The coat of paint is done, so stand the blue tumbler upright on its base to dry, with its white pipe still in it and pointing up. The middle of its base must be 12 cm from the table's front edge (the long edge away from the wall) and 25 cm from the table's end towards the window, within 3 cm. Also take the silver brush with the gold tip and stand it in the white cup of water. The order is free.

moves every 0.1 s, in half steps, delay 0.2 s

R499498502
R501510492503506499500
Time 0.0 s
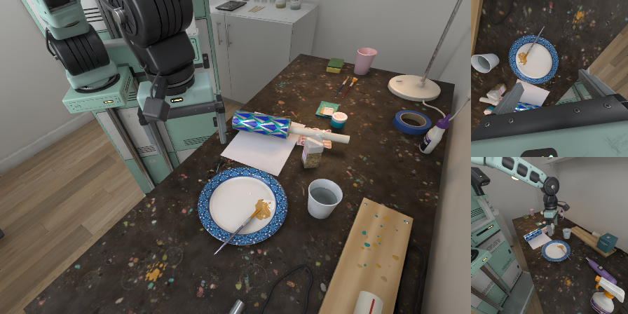C547 R472576330500600500402500483110e414481382

R502528477504516499500
R500548462507526498500
R501558456508532496500
R502564450510536497500
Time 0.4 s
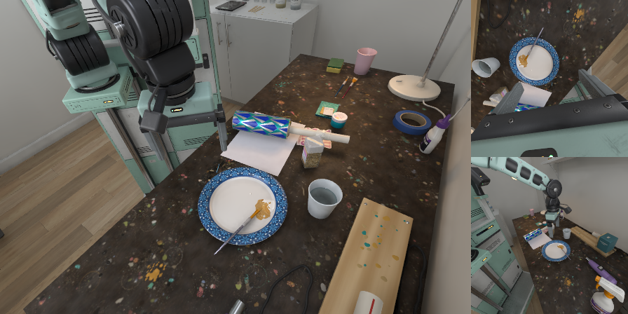C547 R472581326501600503400501492110e417484377

R502566450510536497500
R503566448510536497500
R503564448510536497460
R504566451510536497460
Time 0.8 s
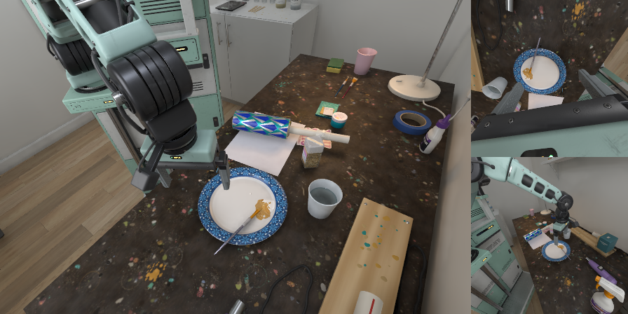C547 R472595315504599509402502518110e421494366

R503568454510536497460
R505572461508536496460
R509576467508536494460
R512578479510536495460
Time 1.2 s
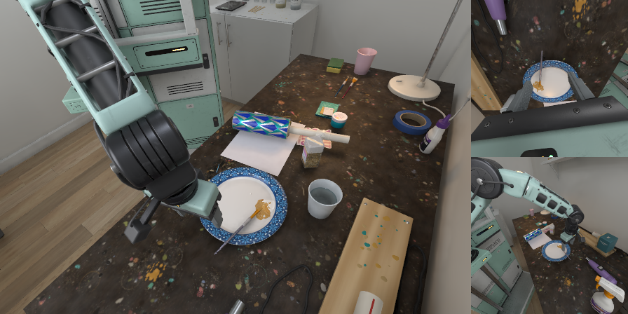C547 R473609306509598515409502542070e424507355

R512578489510536497460
R512572502507530498462
R512560508505524498500
R507540509503516497500
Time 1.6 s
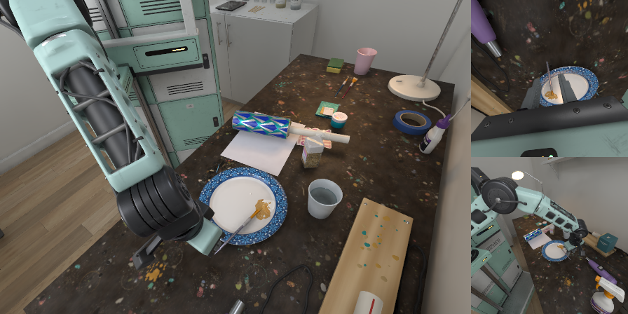C547 R476625303515597519422500563030e427519349

R504518506
hold
hold
hold
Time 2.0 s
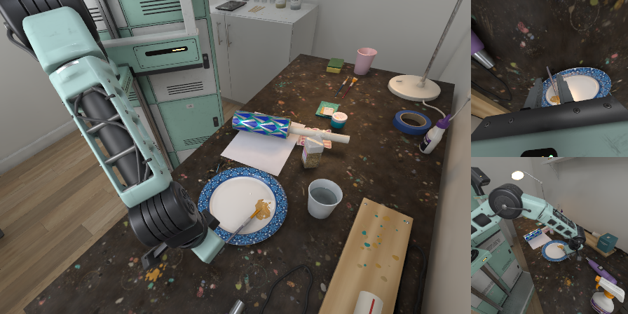C547 R477630304518597519427500568028e427521348

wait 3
R499496502
R499496504
hold
hold
R501500503
R507518505500498500500
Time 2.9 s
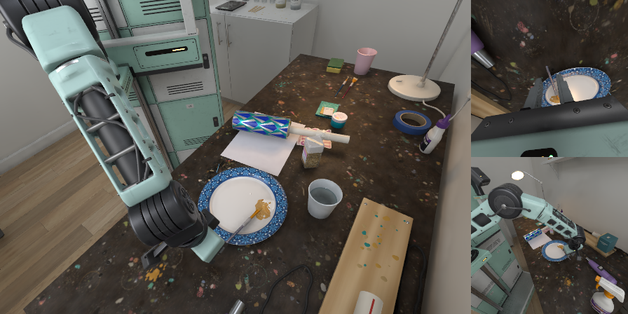C547 R477630304518597519427500568028e427521348

R510540508
R511552512
R509548510500498500500
R507538509
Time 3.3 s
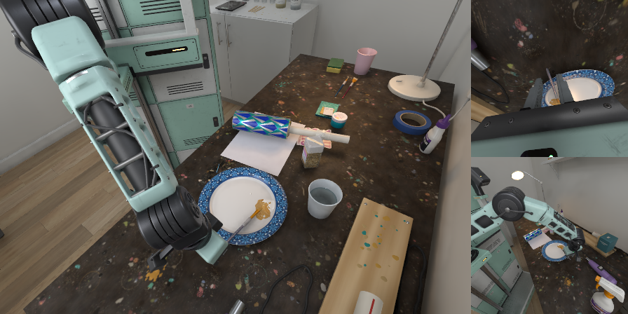C547 R478637305517597519426500567028e429526347

R506528508
R504514506
hold
hold
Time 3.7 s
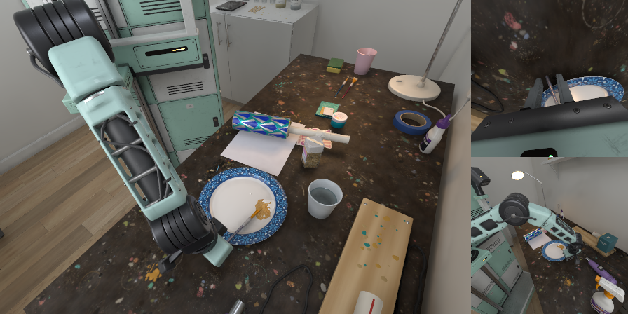C547 R480643306517597520425500567028e431530346

R499498502500500500472
hold
hold
hold
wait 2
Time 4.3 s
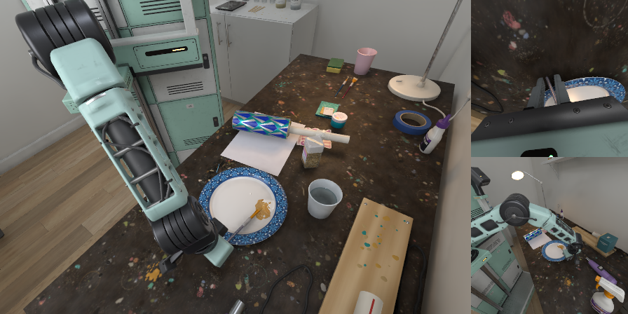C547 R480644306517597520425500567005e431530346

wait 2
R509470499496496501500
R521440495489492501500
R534418488479484499500
R539416486473478499500
R545414486468474500500
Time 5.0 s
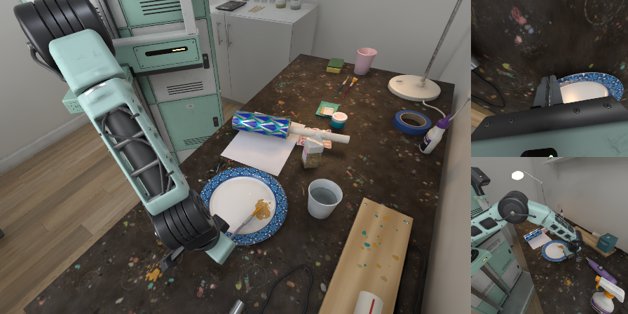C547 R482636305516597516423503564005e432524350

R548414489468474500500
R551414492468474500500
R555414494468474500500
R560418498468474500500
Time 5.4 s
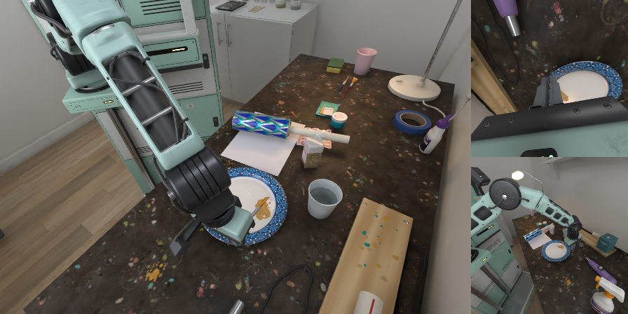C547 R491619302516599498413515547005e436513359

R565422501466474499500
R570428505466474499500
R573432508466474499500
R575440511468474500500
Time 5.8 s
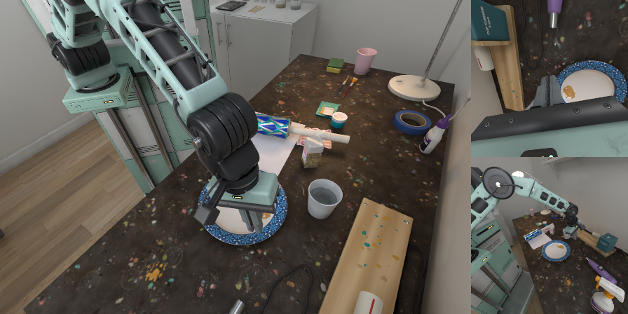C547 R502605301518597481407523529005e439508367

R578448514468474500500
R579458517468472500500
R580462519466472499500
R577466522467474497500
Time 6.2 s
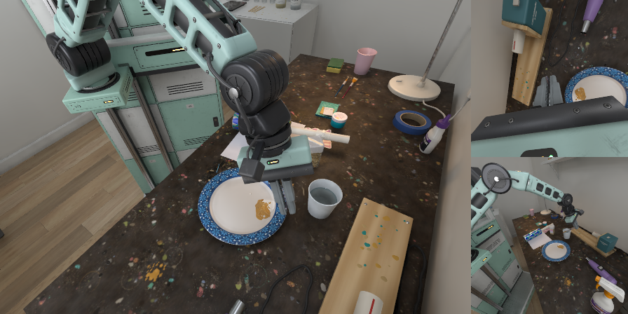C547 R519592304525589462404527502005e446506378

R577468527467474497500
R573474527468474500500
R570480531468474500500
R558488529473478499500
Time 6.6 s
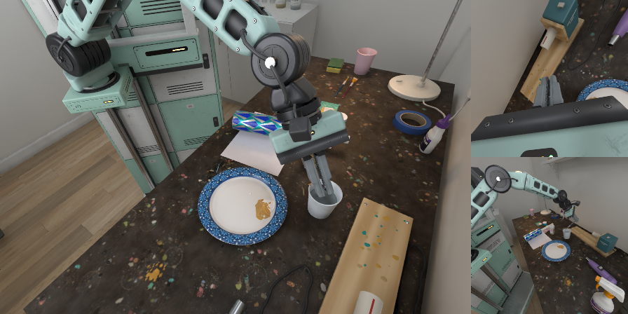C547 R535586308534579449406526478005e453508387

R544496526477482498500
R523500514
R508500507494496498500
hold
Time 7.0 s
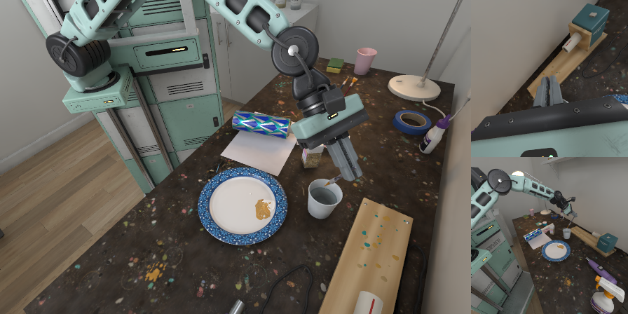C547 R545584313542570442410522462005e457510393

hold
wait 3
R498498499
hold
hold
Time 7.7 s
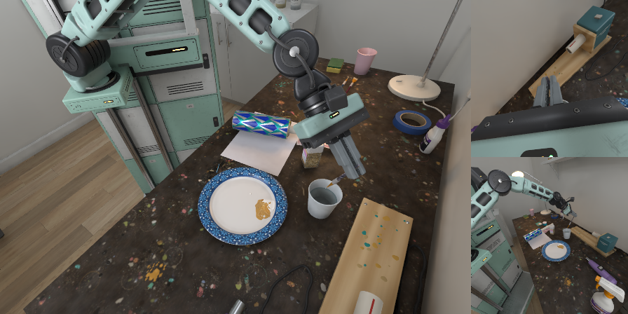C547 R546584314543568441411521460005e458510395

hold
R497524508
R498550512
R499574516
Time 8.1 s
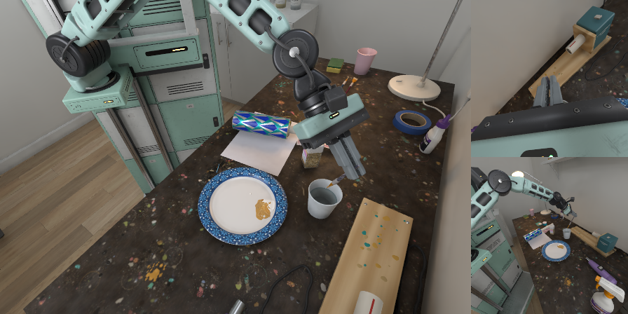C547 R546585314543568441411521460005e458511395

R499580515
R499578515502500501500
R501568511
R501550511
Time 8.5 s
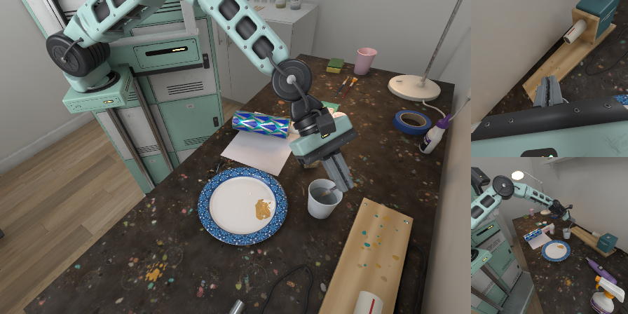C547 R546601316543569441411521460005e464519398

R499536508499500502540
R499518504500500500540
R499506502500500500540
R499500502500500500540
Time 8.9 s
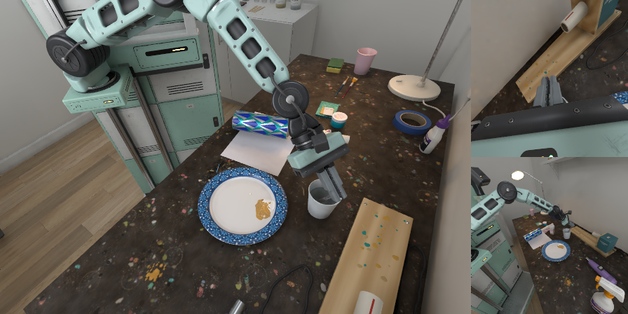C547 R546610317543569442411521460005e466524399

R499498502500500500538
hold
hold
hold
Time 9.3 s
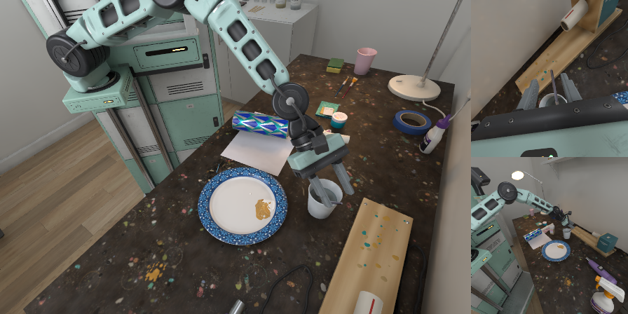C547 R546610317543569442411521460045e466524399

hold
hold
R486478523501496504500
R475460548505490510500
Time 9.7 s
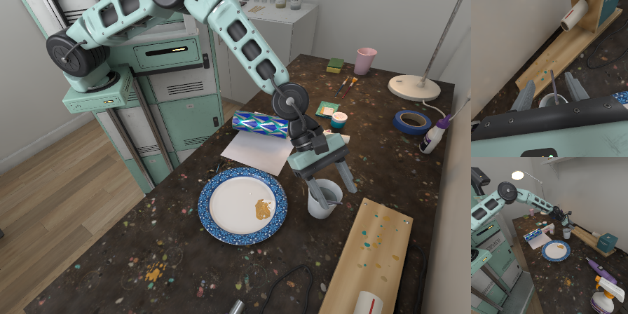C547 R546610317543569442411521460060e466524399

R476454576511482517500
R481466593516478522500
R491482607516474527500
R501494614516472527500e471464486
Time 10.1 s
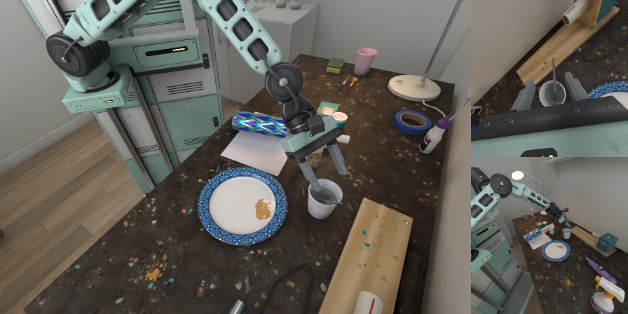C547 R542603330541577450414515452060e459510400

R507504615516472527500e484484484
R510508611516474527500
R511512614517474529500
R512512612518474527500
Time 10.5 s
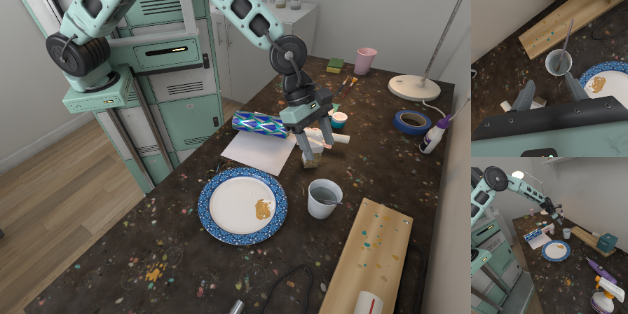C547 R542603350535587464421507439060e456506398

R512512612518474527500
R510512611518474527500
R508512611516474527500
R508514611516472527500
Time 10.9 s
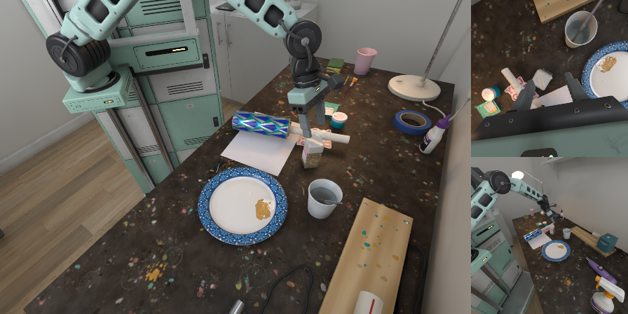C547 R545605372522595480433500426060e457508398

R507520608516472527500
R505532601516474527500
R500552587517474525500
R494570568517476525500
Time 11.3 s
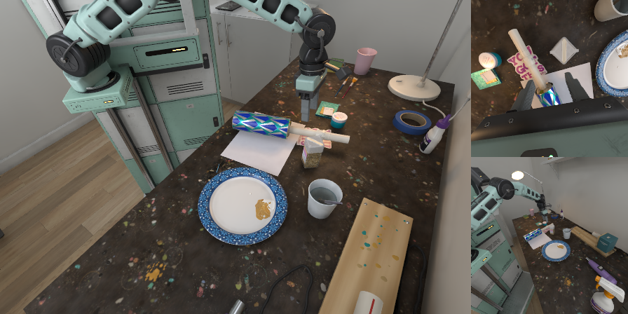C547 R546609394506600494448498414060e463516401

R488574540514480522500
R488566521509484516500
R492540506506492508500
hold
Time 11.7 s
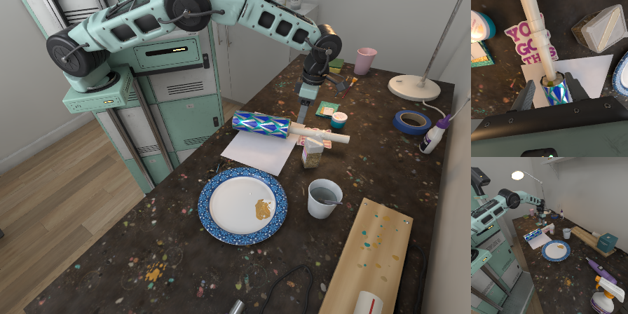C547 R545624406489599504464500407060e472535404

hold
hold
R496520499
R494542498
R492556499
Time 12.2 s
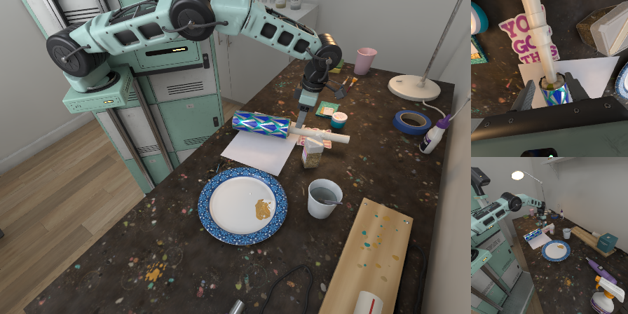C547 R544626406487599505465500406060e472538404

R493554502
R495546502
R495536502
R497518503
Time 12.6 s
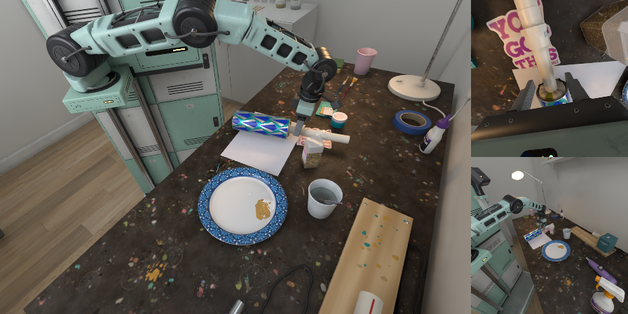C547 R543637406487599505465500406060e473543404

hold
hold
R500498500500500500460
R500498500500500500460
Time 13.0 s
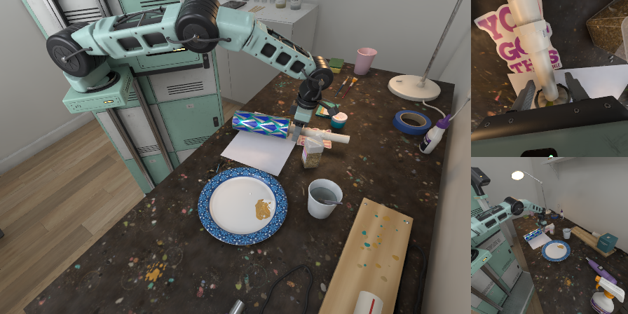C547 R543641406487599505465500406060e474545404

R500500500500500500460
R497500501
hold
R499498502500500500461
R500498500
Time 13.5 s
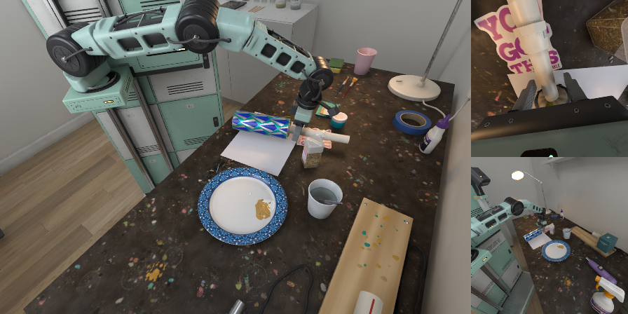C547 R543641406487599505465500406027e474545404

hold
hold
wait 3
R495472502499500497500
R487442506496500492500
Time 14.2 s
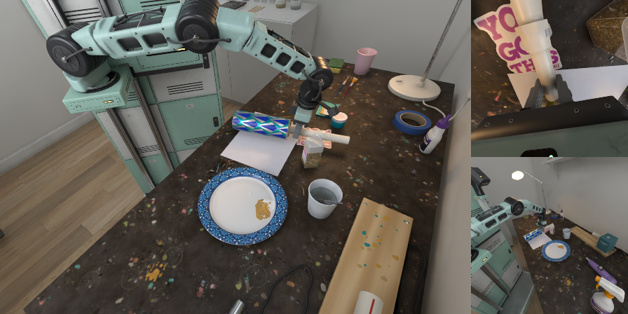C547 R543641406487599505465500407026e474545404

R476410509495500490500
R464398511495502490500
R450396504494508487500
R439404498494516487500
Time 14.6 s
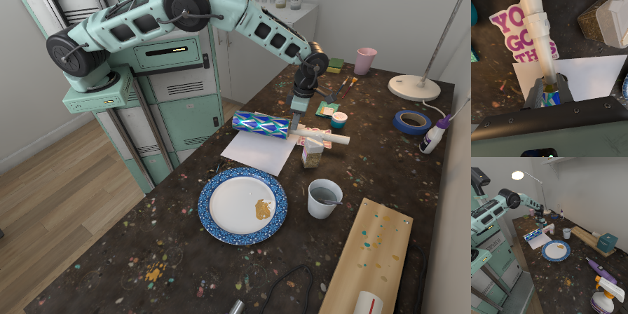C547 R539626407494600502464500407028e468525403

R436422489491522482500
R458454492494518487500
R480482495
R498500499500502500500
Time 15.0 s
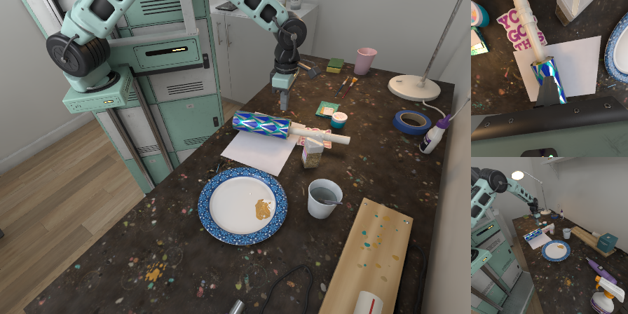C547 R528611406505600497453500412000e455503405

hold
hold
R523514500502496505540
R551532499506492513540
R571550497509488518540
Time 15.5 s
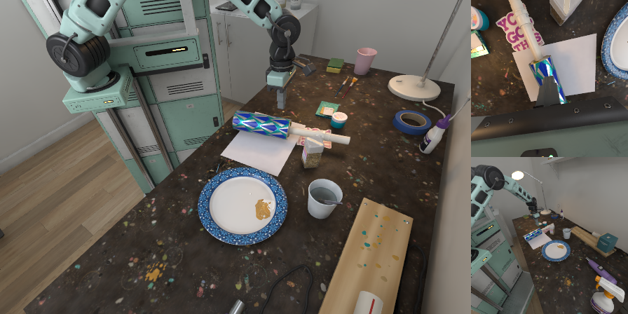C547 R528611406505600497452500412000e456504405

R573556498508486520540
R558560499509486518530
R536556500507490515500
R517536500504494508500
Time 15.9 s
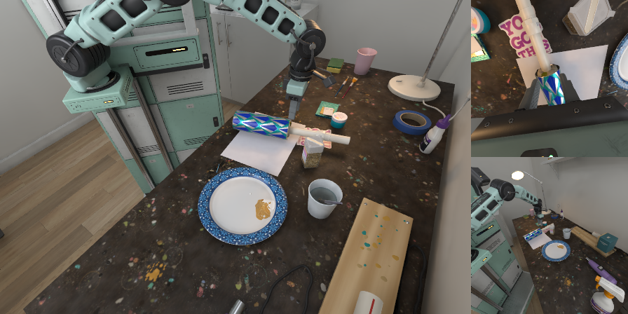C547 R541621405492600503460499408054e470529403

hold
R502500501
hold
R499500502500500500500
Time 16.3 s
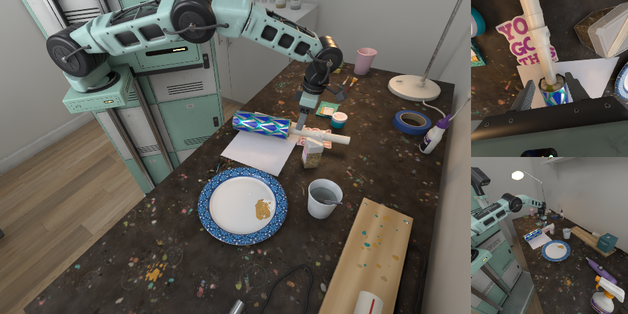C547 R545627405487599505464500407060e472539404

R499498502
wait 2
R496520501
R491542501
R489556502
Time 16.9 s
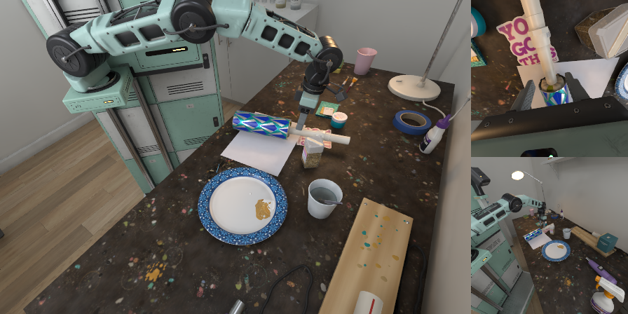C547 R545627405487599505464500407060e473539404

R492552504
R492548504
R495536502
R497520503
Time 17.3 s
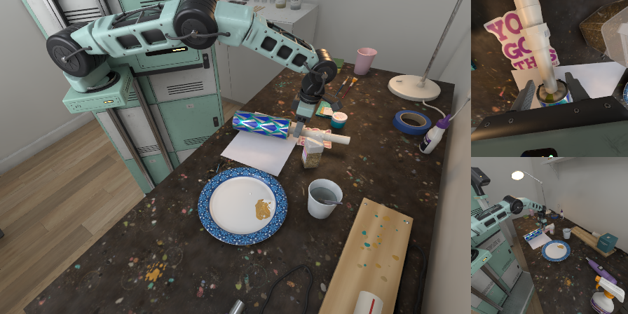C547 R543638405487599505464500407060e474544404

hold
hold
R498496499500502500460
R498498499500502500460
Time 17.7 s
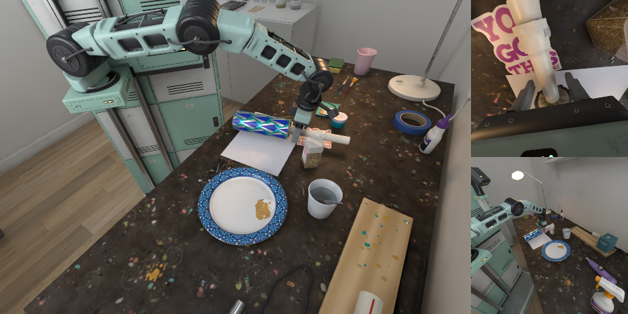C547 R543642406487599505464500407060e474546404

R500498500500500500460
hold
R499498502
R497498501500500500463
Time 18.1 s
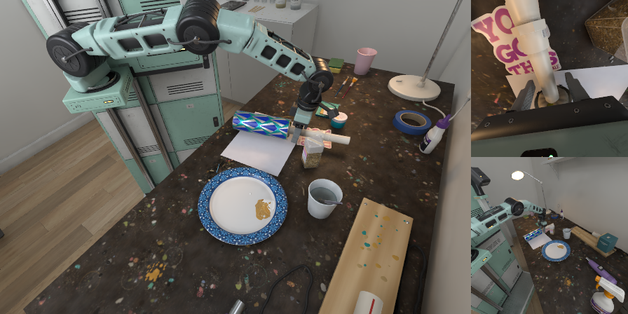C547 R543642406487599505463500407037e474546404

hold
hold
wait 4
R497484501499500497500
R495468502499500496500
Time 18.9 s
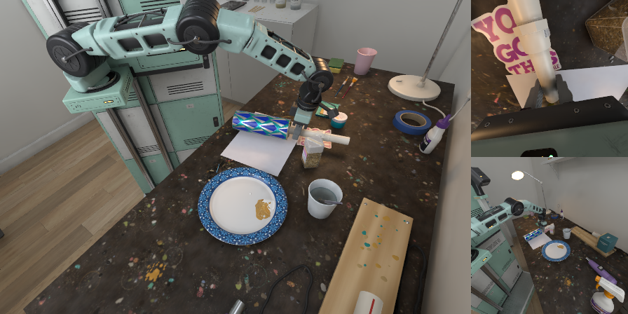C547 R543642406487599505463500407026e474546404

R490444505498500493500
R480428508498500493500
R470410508495502490500
R459404507495506490500
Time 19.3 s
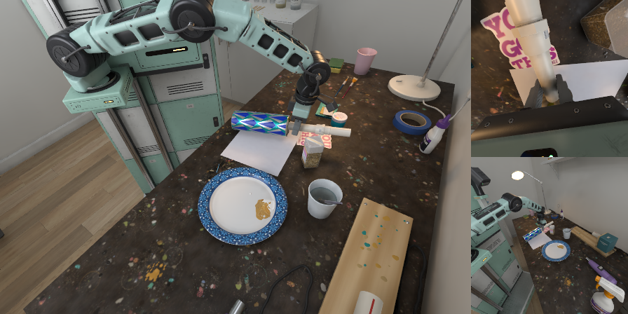C547 R541633406492600504463501407026e471533403

R447406501493512489500
R439414494492520487500
R437430487491526482500
R443446482488528481500
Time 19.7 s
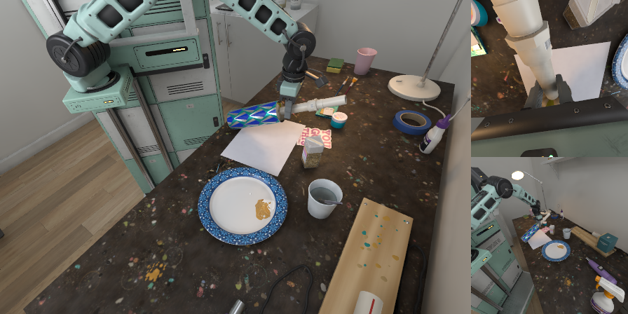C547 R533617407501600500457500410026e463514404

R445458481487530483500
R446462479486532485500
R448466478487534487500
R453464475487534489500
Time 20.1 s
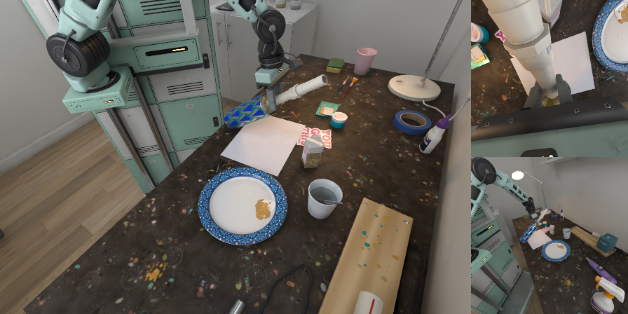C547 R520606402515598489437501422026e447492411

R462448468485534488500
R469430460482532485500
R470422452478530484500
R466426444477530486500
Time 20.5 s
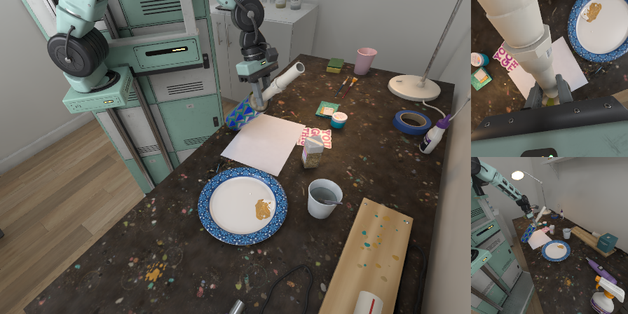C547 R512596395521594474421501439026e438484421

R461436436479530488500
R455446427476530490500
R451458422475532491500
R450468419477532492500
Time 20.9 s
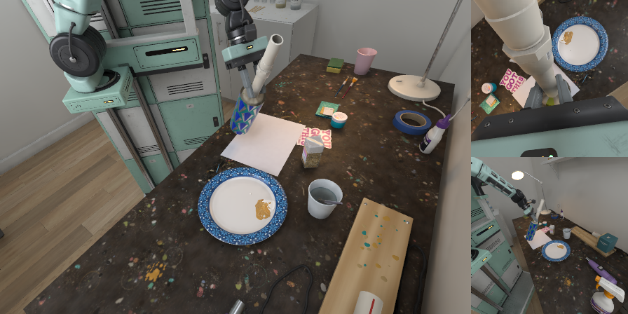C547 R505583382522586455410501457026e429478428

R445478413477532494500e500502513
R441488414476532496500e508504501
R437492413478534497500
R433494413478534497500
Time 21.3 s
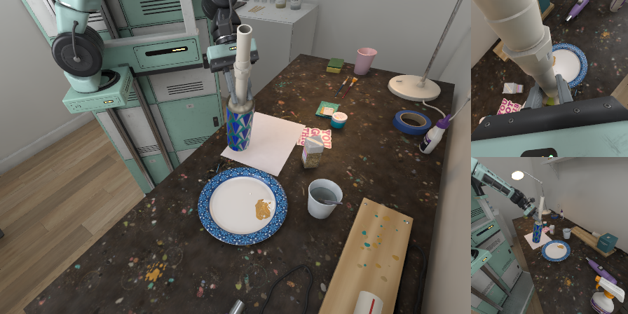C547 R494579365515576437403500478026e428478431

R428496416479534499500
R424496421480536502500
R417496421480536502500
R412496423482536504500
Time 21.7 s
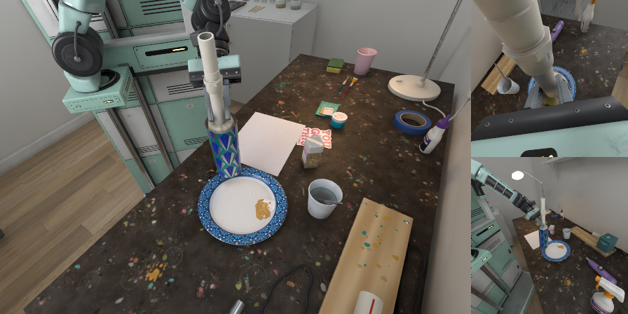C547 R480578347499566424400501502026e434482433

R407496426483536505500
R404494429486538504500
R399496431486538504500
R398498435488538504500
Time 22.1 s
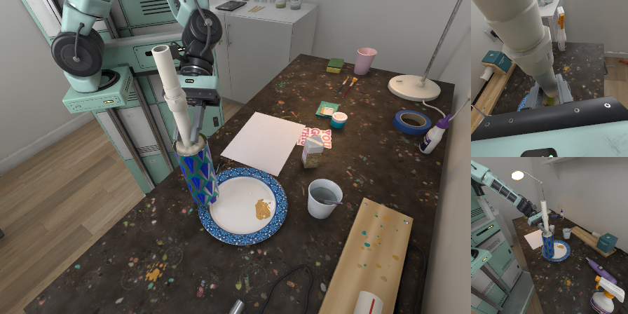C547 R462578332477556420404500527026e441487431

R396500434492538504500
R398502435495538502500
R402508441497538501500e517520427
R413516446499532502500
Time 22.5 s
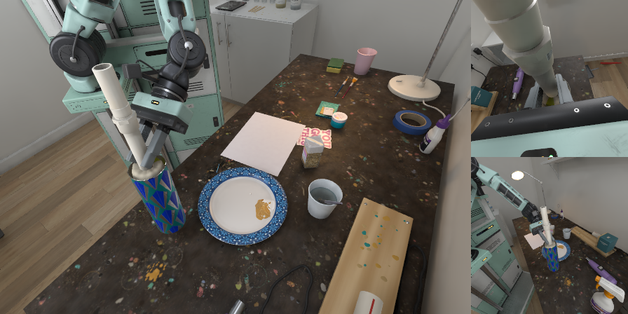C547 R441578318456550426414500552026e448492422

R430524457500520500500
R449528470
R474520485
hold
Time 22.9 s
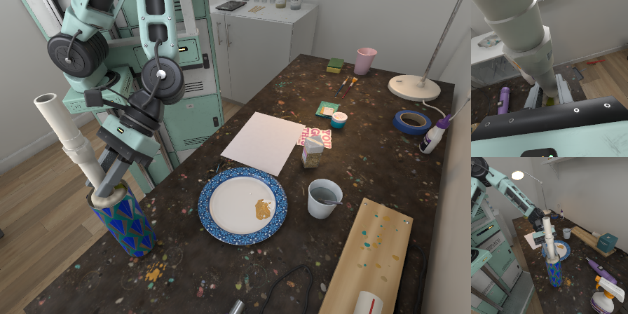C547 R427583308444550434423500564026e451497411

R501498503
hold
hold
hold
hold
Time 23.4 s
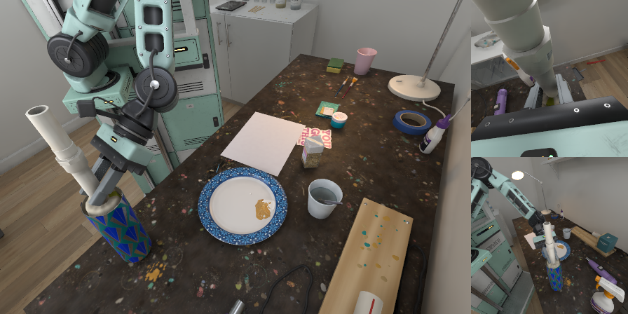C547 R425585307445550434423500564026e452498410

R501498503
R503498503
hold
R501496503
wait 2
R499504504503502499500
R499512504506500496500
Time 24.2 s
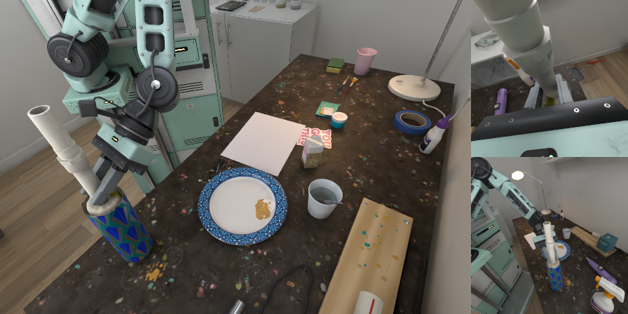C547 R426585308445550433423500564026e452498410

R499518502506500494500
R499520502506500494500
R499518502
R499512502
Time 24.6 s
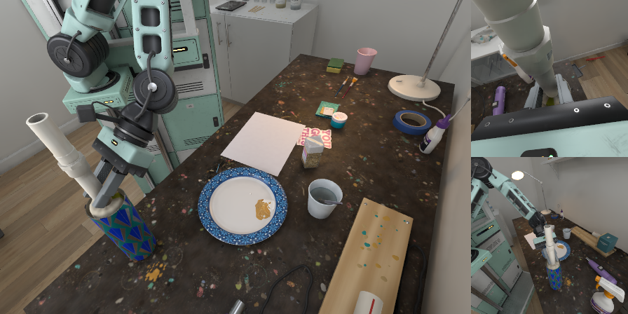C547 R426588308446555436423500564026e451498407

hold
R501500503
hold
hold
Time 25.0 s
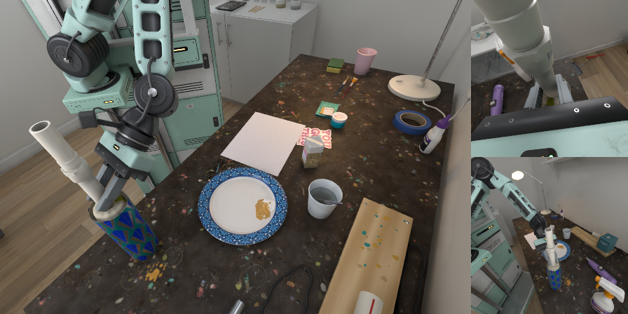C547 R426590308446555436424500565026e452499407

R499502502500500500540
R499502502500500500540
R499502502500500500540
R499502502500500500540
R499500502500500500540
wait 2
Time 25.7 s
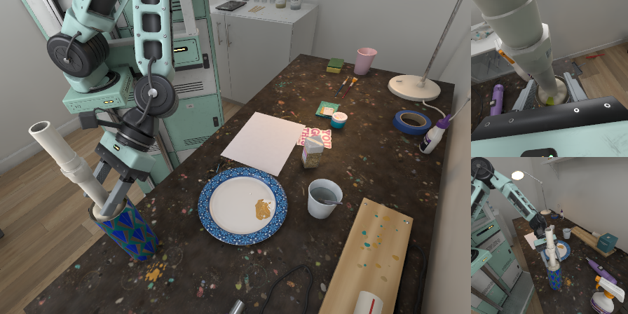C547 R425590308446555436424500565066e452499407

hold
hold
hold
R507490509
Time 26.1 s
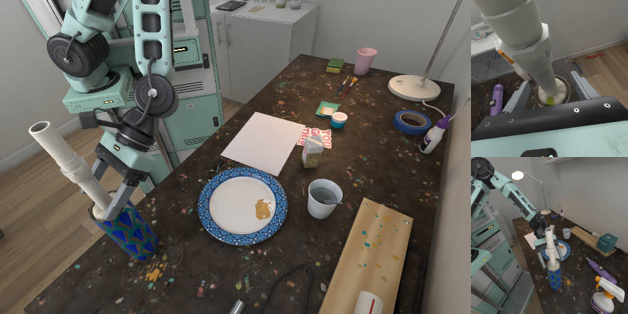C547 R425590308446555436424500565080e452499407

R519478526
R534464542
R543454553
R548450557
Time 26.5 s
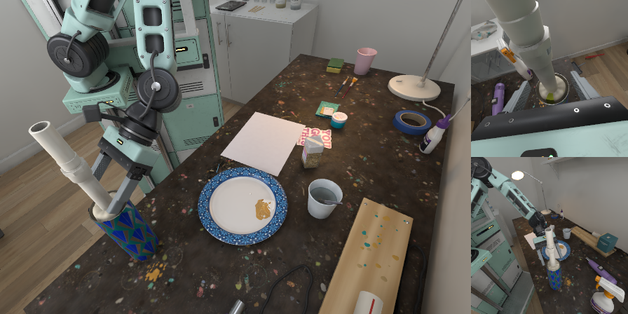C547 R429587312446555436424500564080e450495410

R548450557
R544456551
R536462544
R524474529
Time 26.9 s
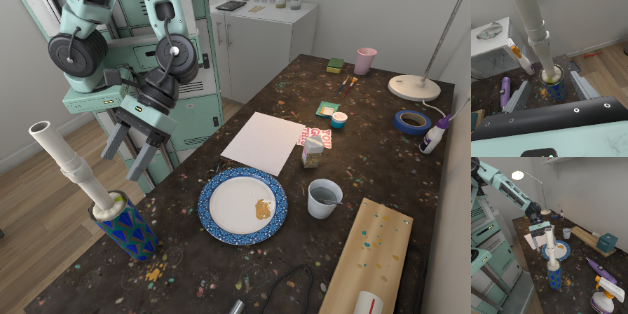C547 R438577323447556436423500564080e443488419

R512486515
hold
hold
hold
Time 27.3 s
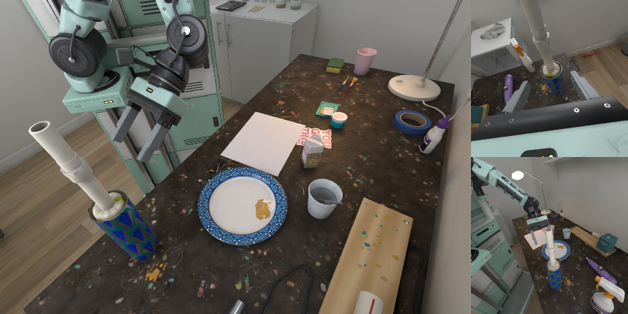C547 R442574327446556436424500565080e441486421

hold
hold
R497498501
hold
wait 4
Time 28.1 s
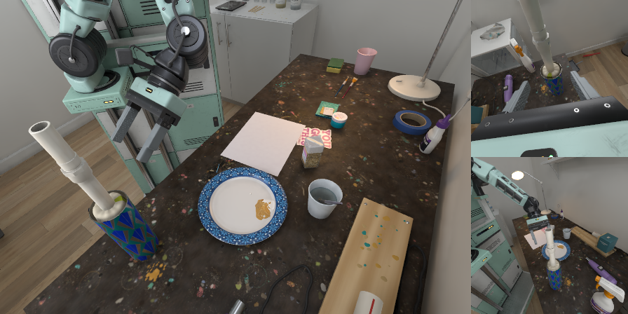C547 R441574327446555436424500565080e441486421

hold
hold
hold
hold
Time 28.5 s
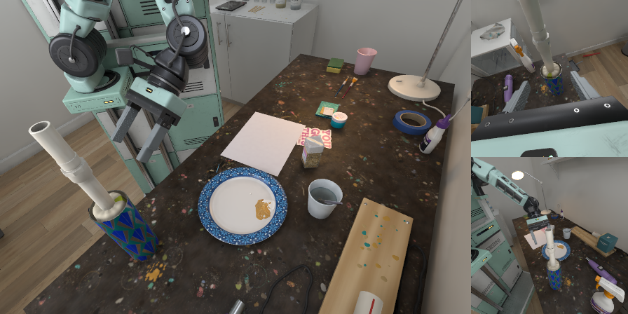C547 R441574327446555436424500565080e441486421

hold
hold
hold
hold
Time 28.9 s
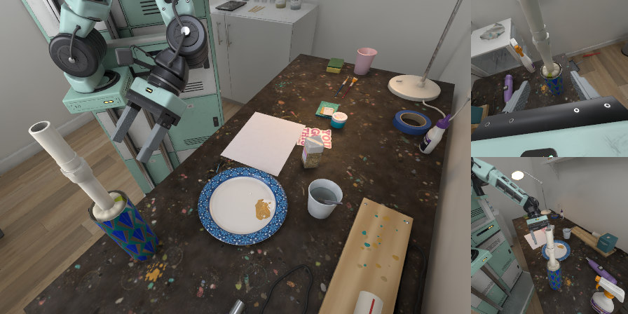C547 R441574327446555436424500565080e441486421

done
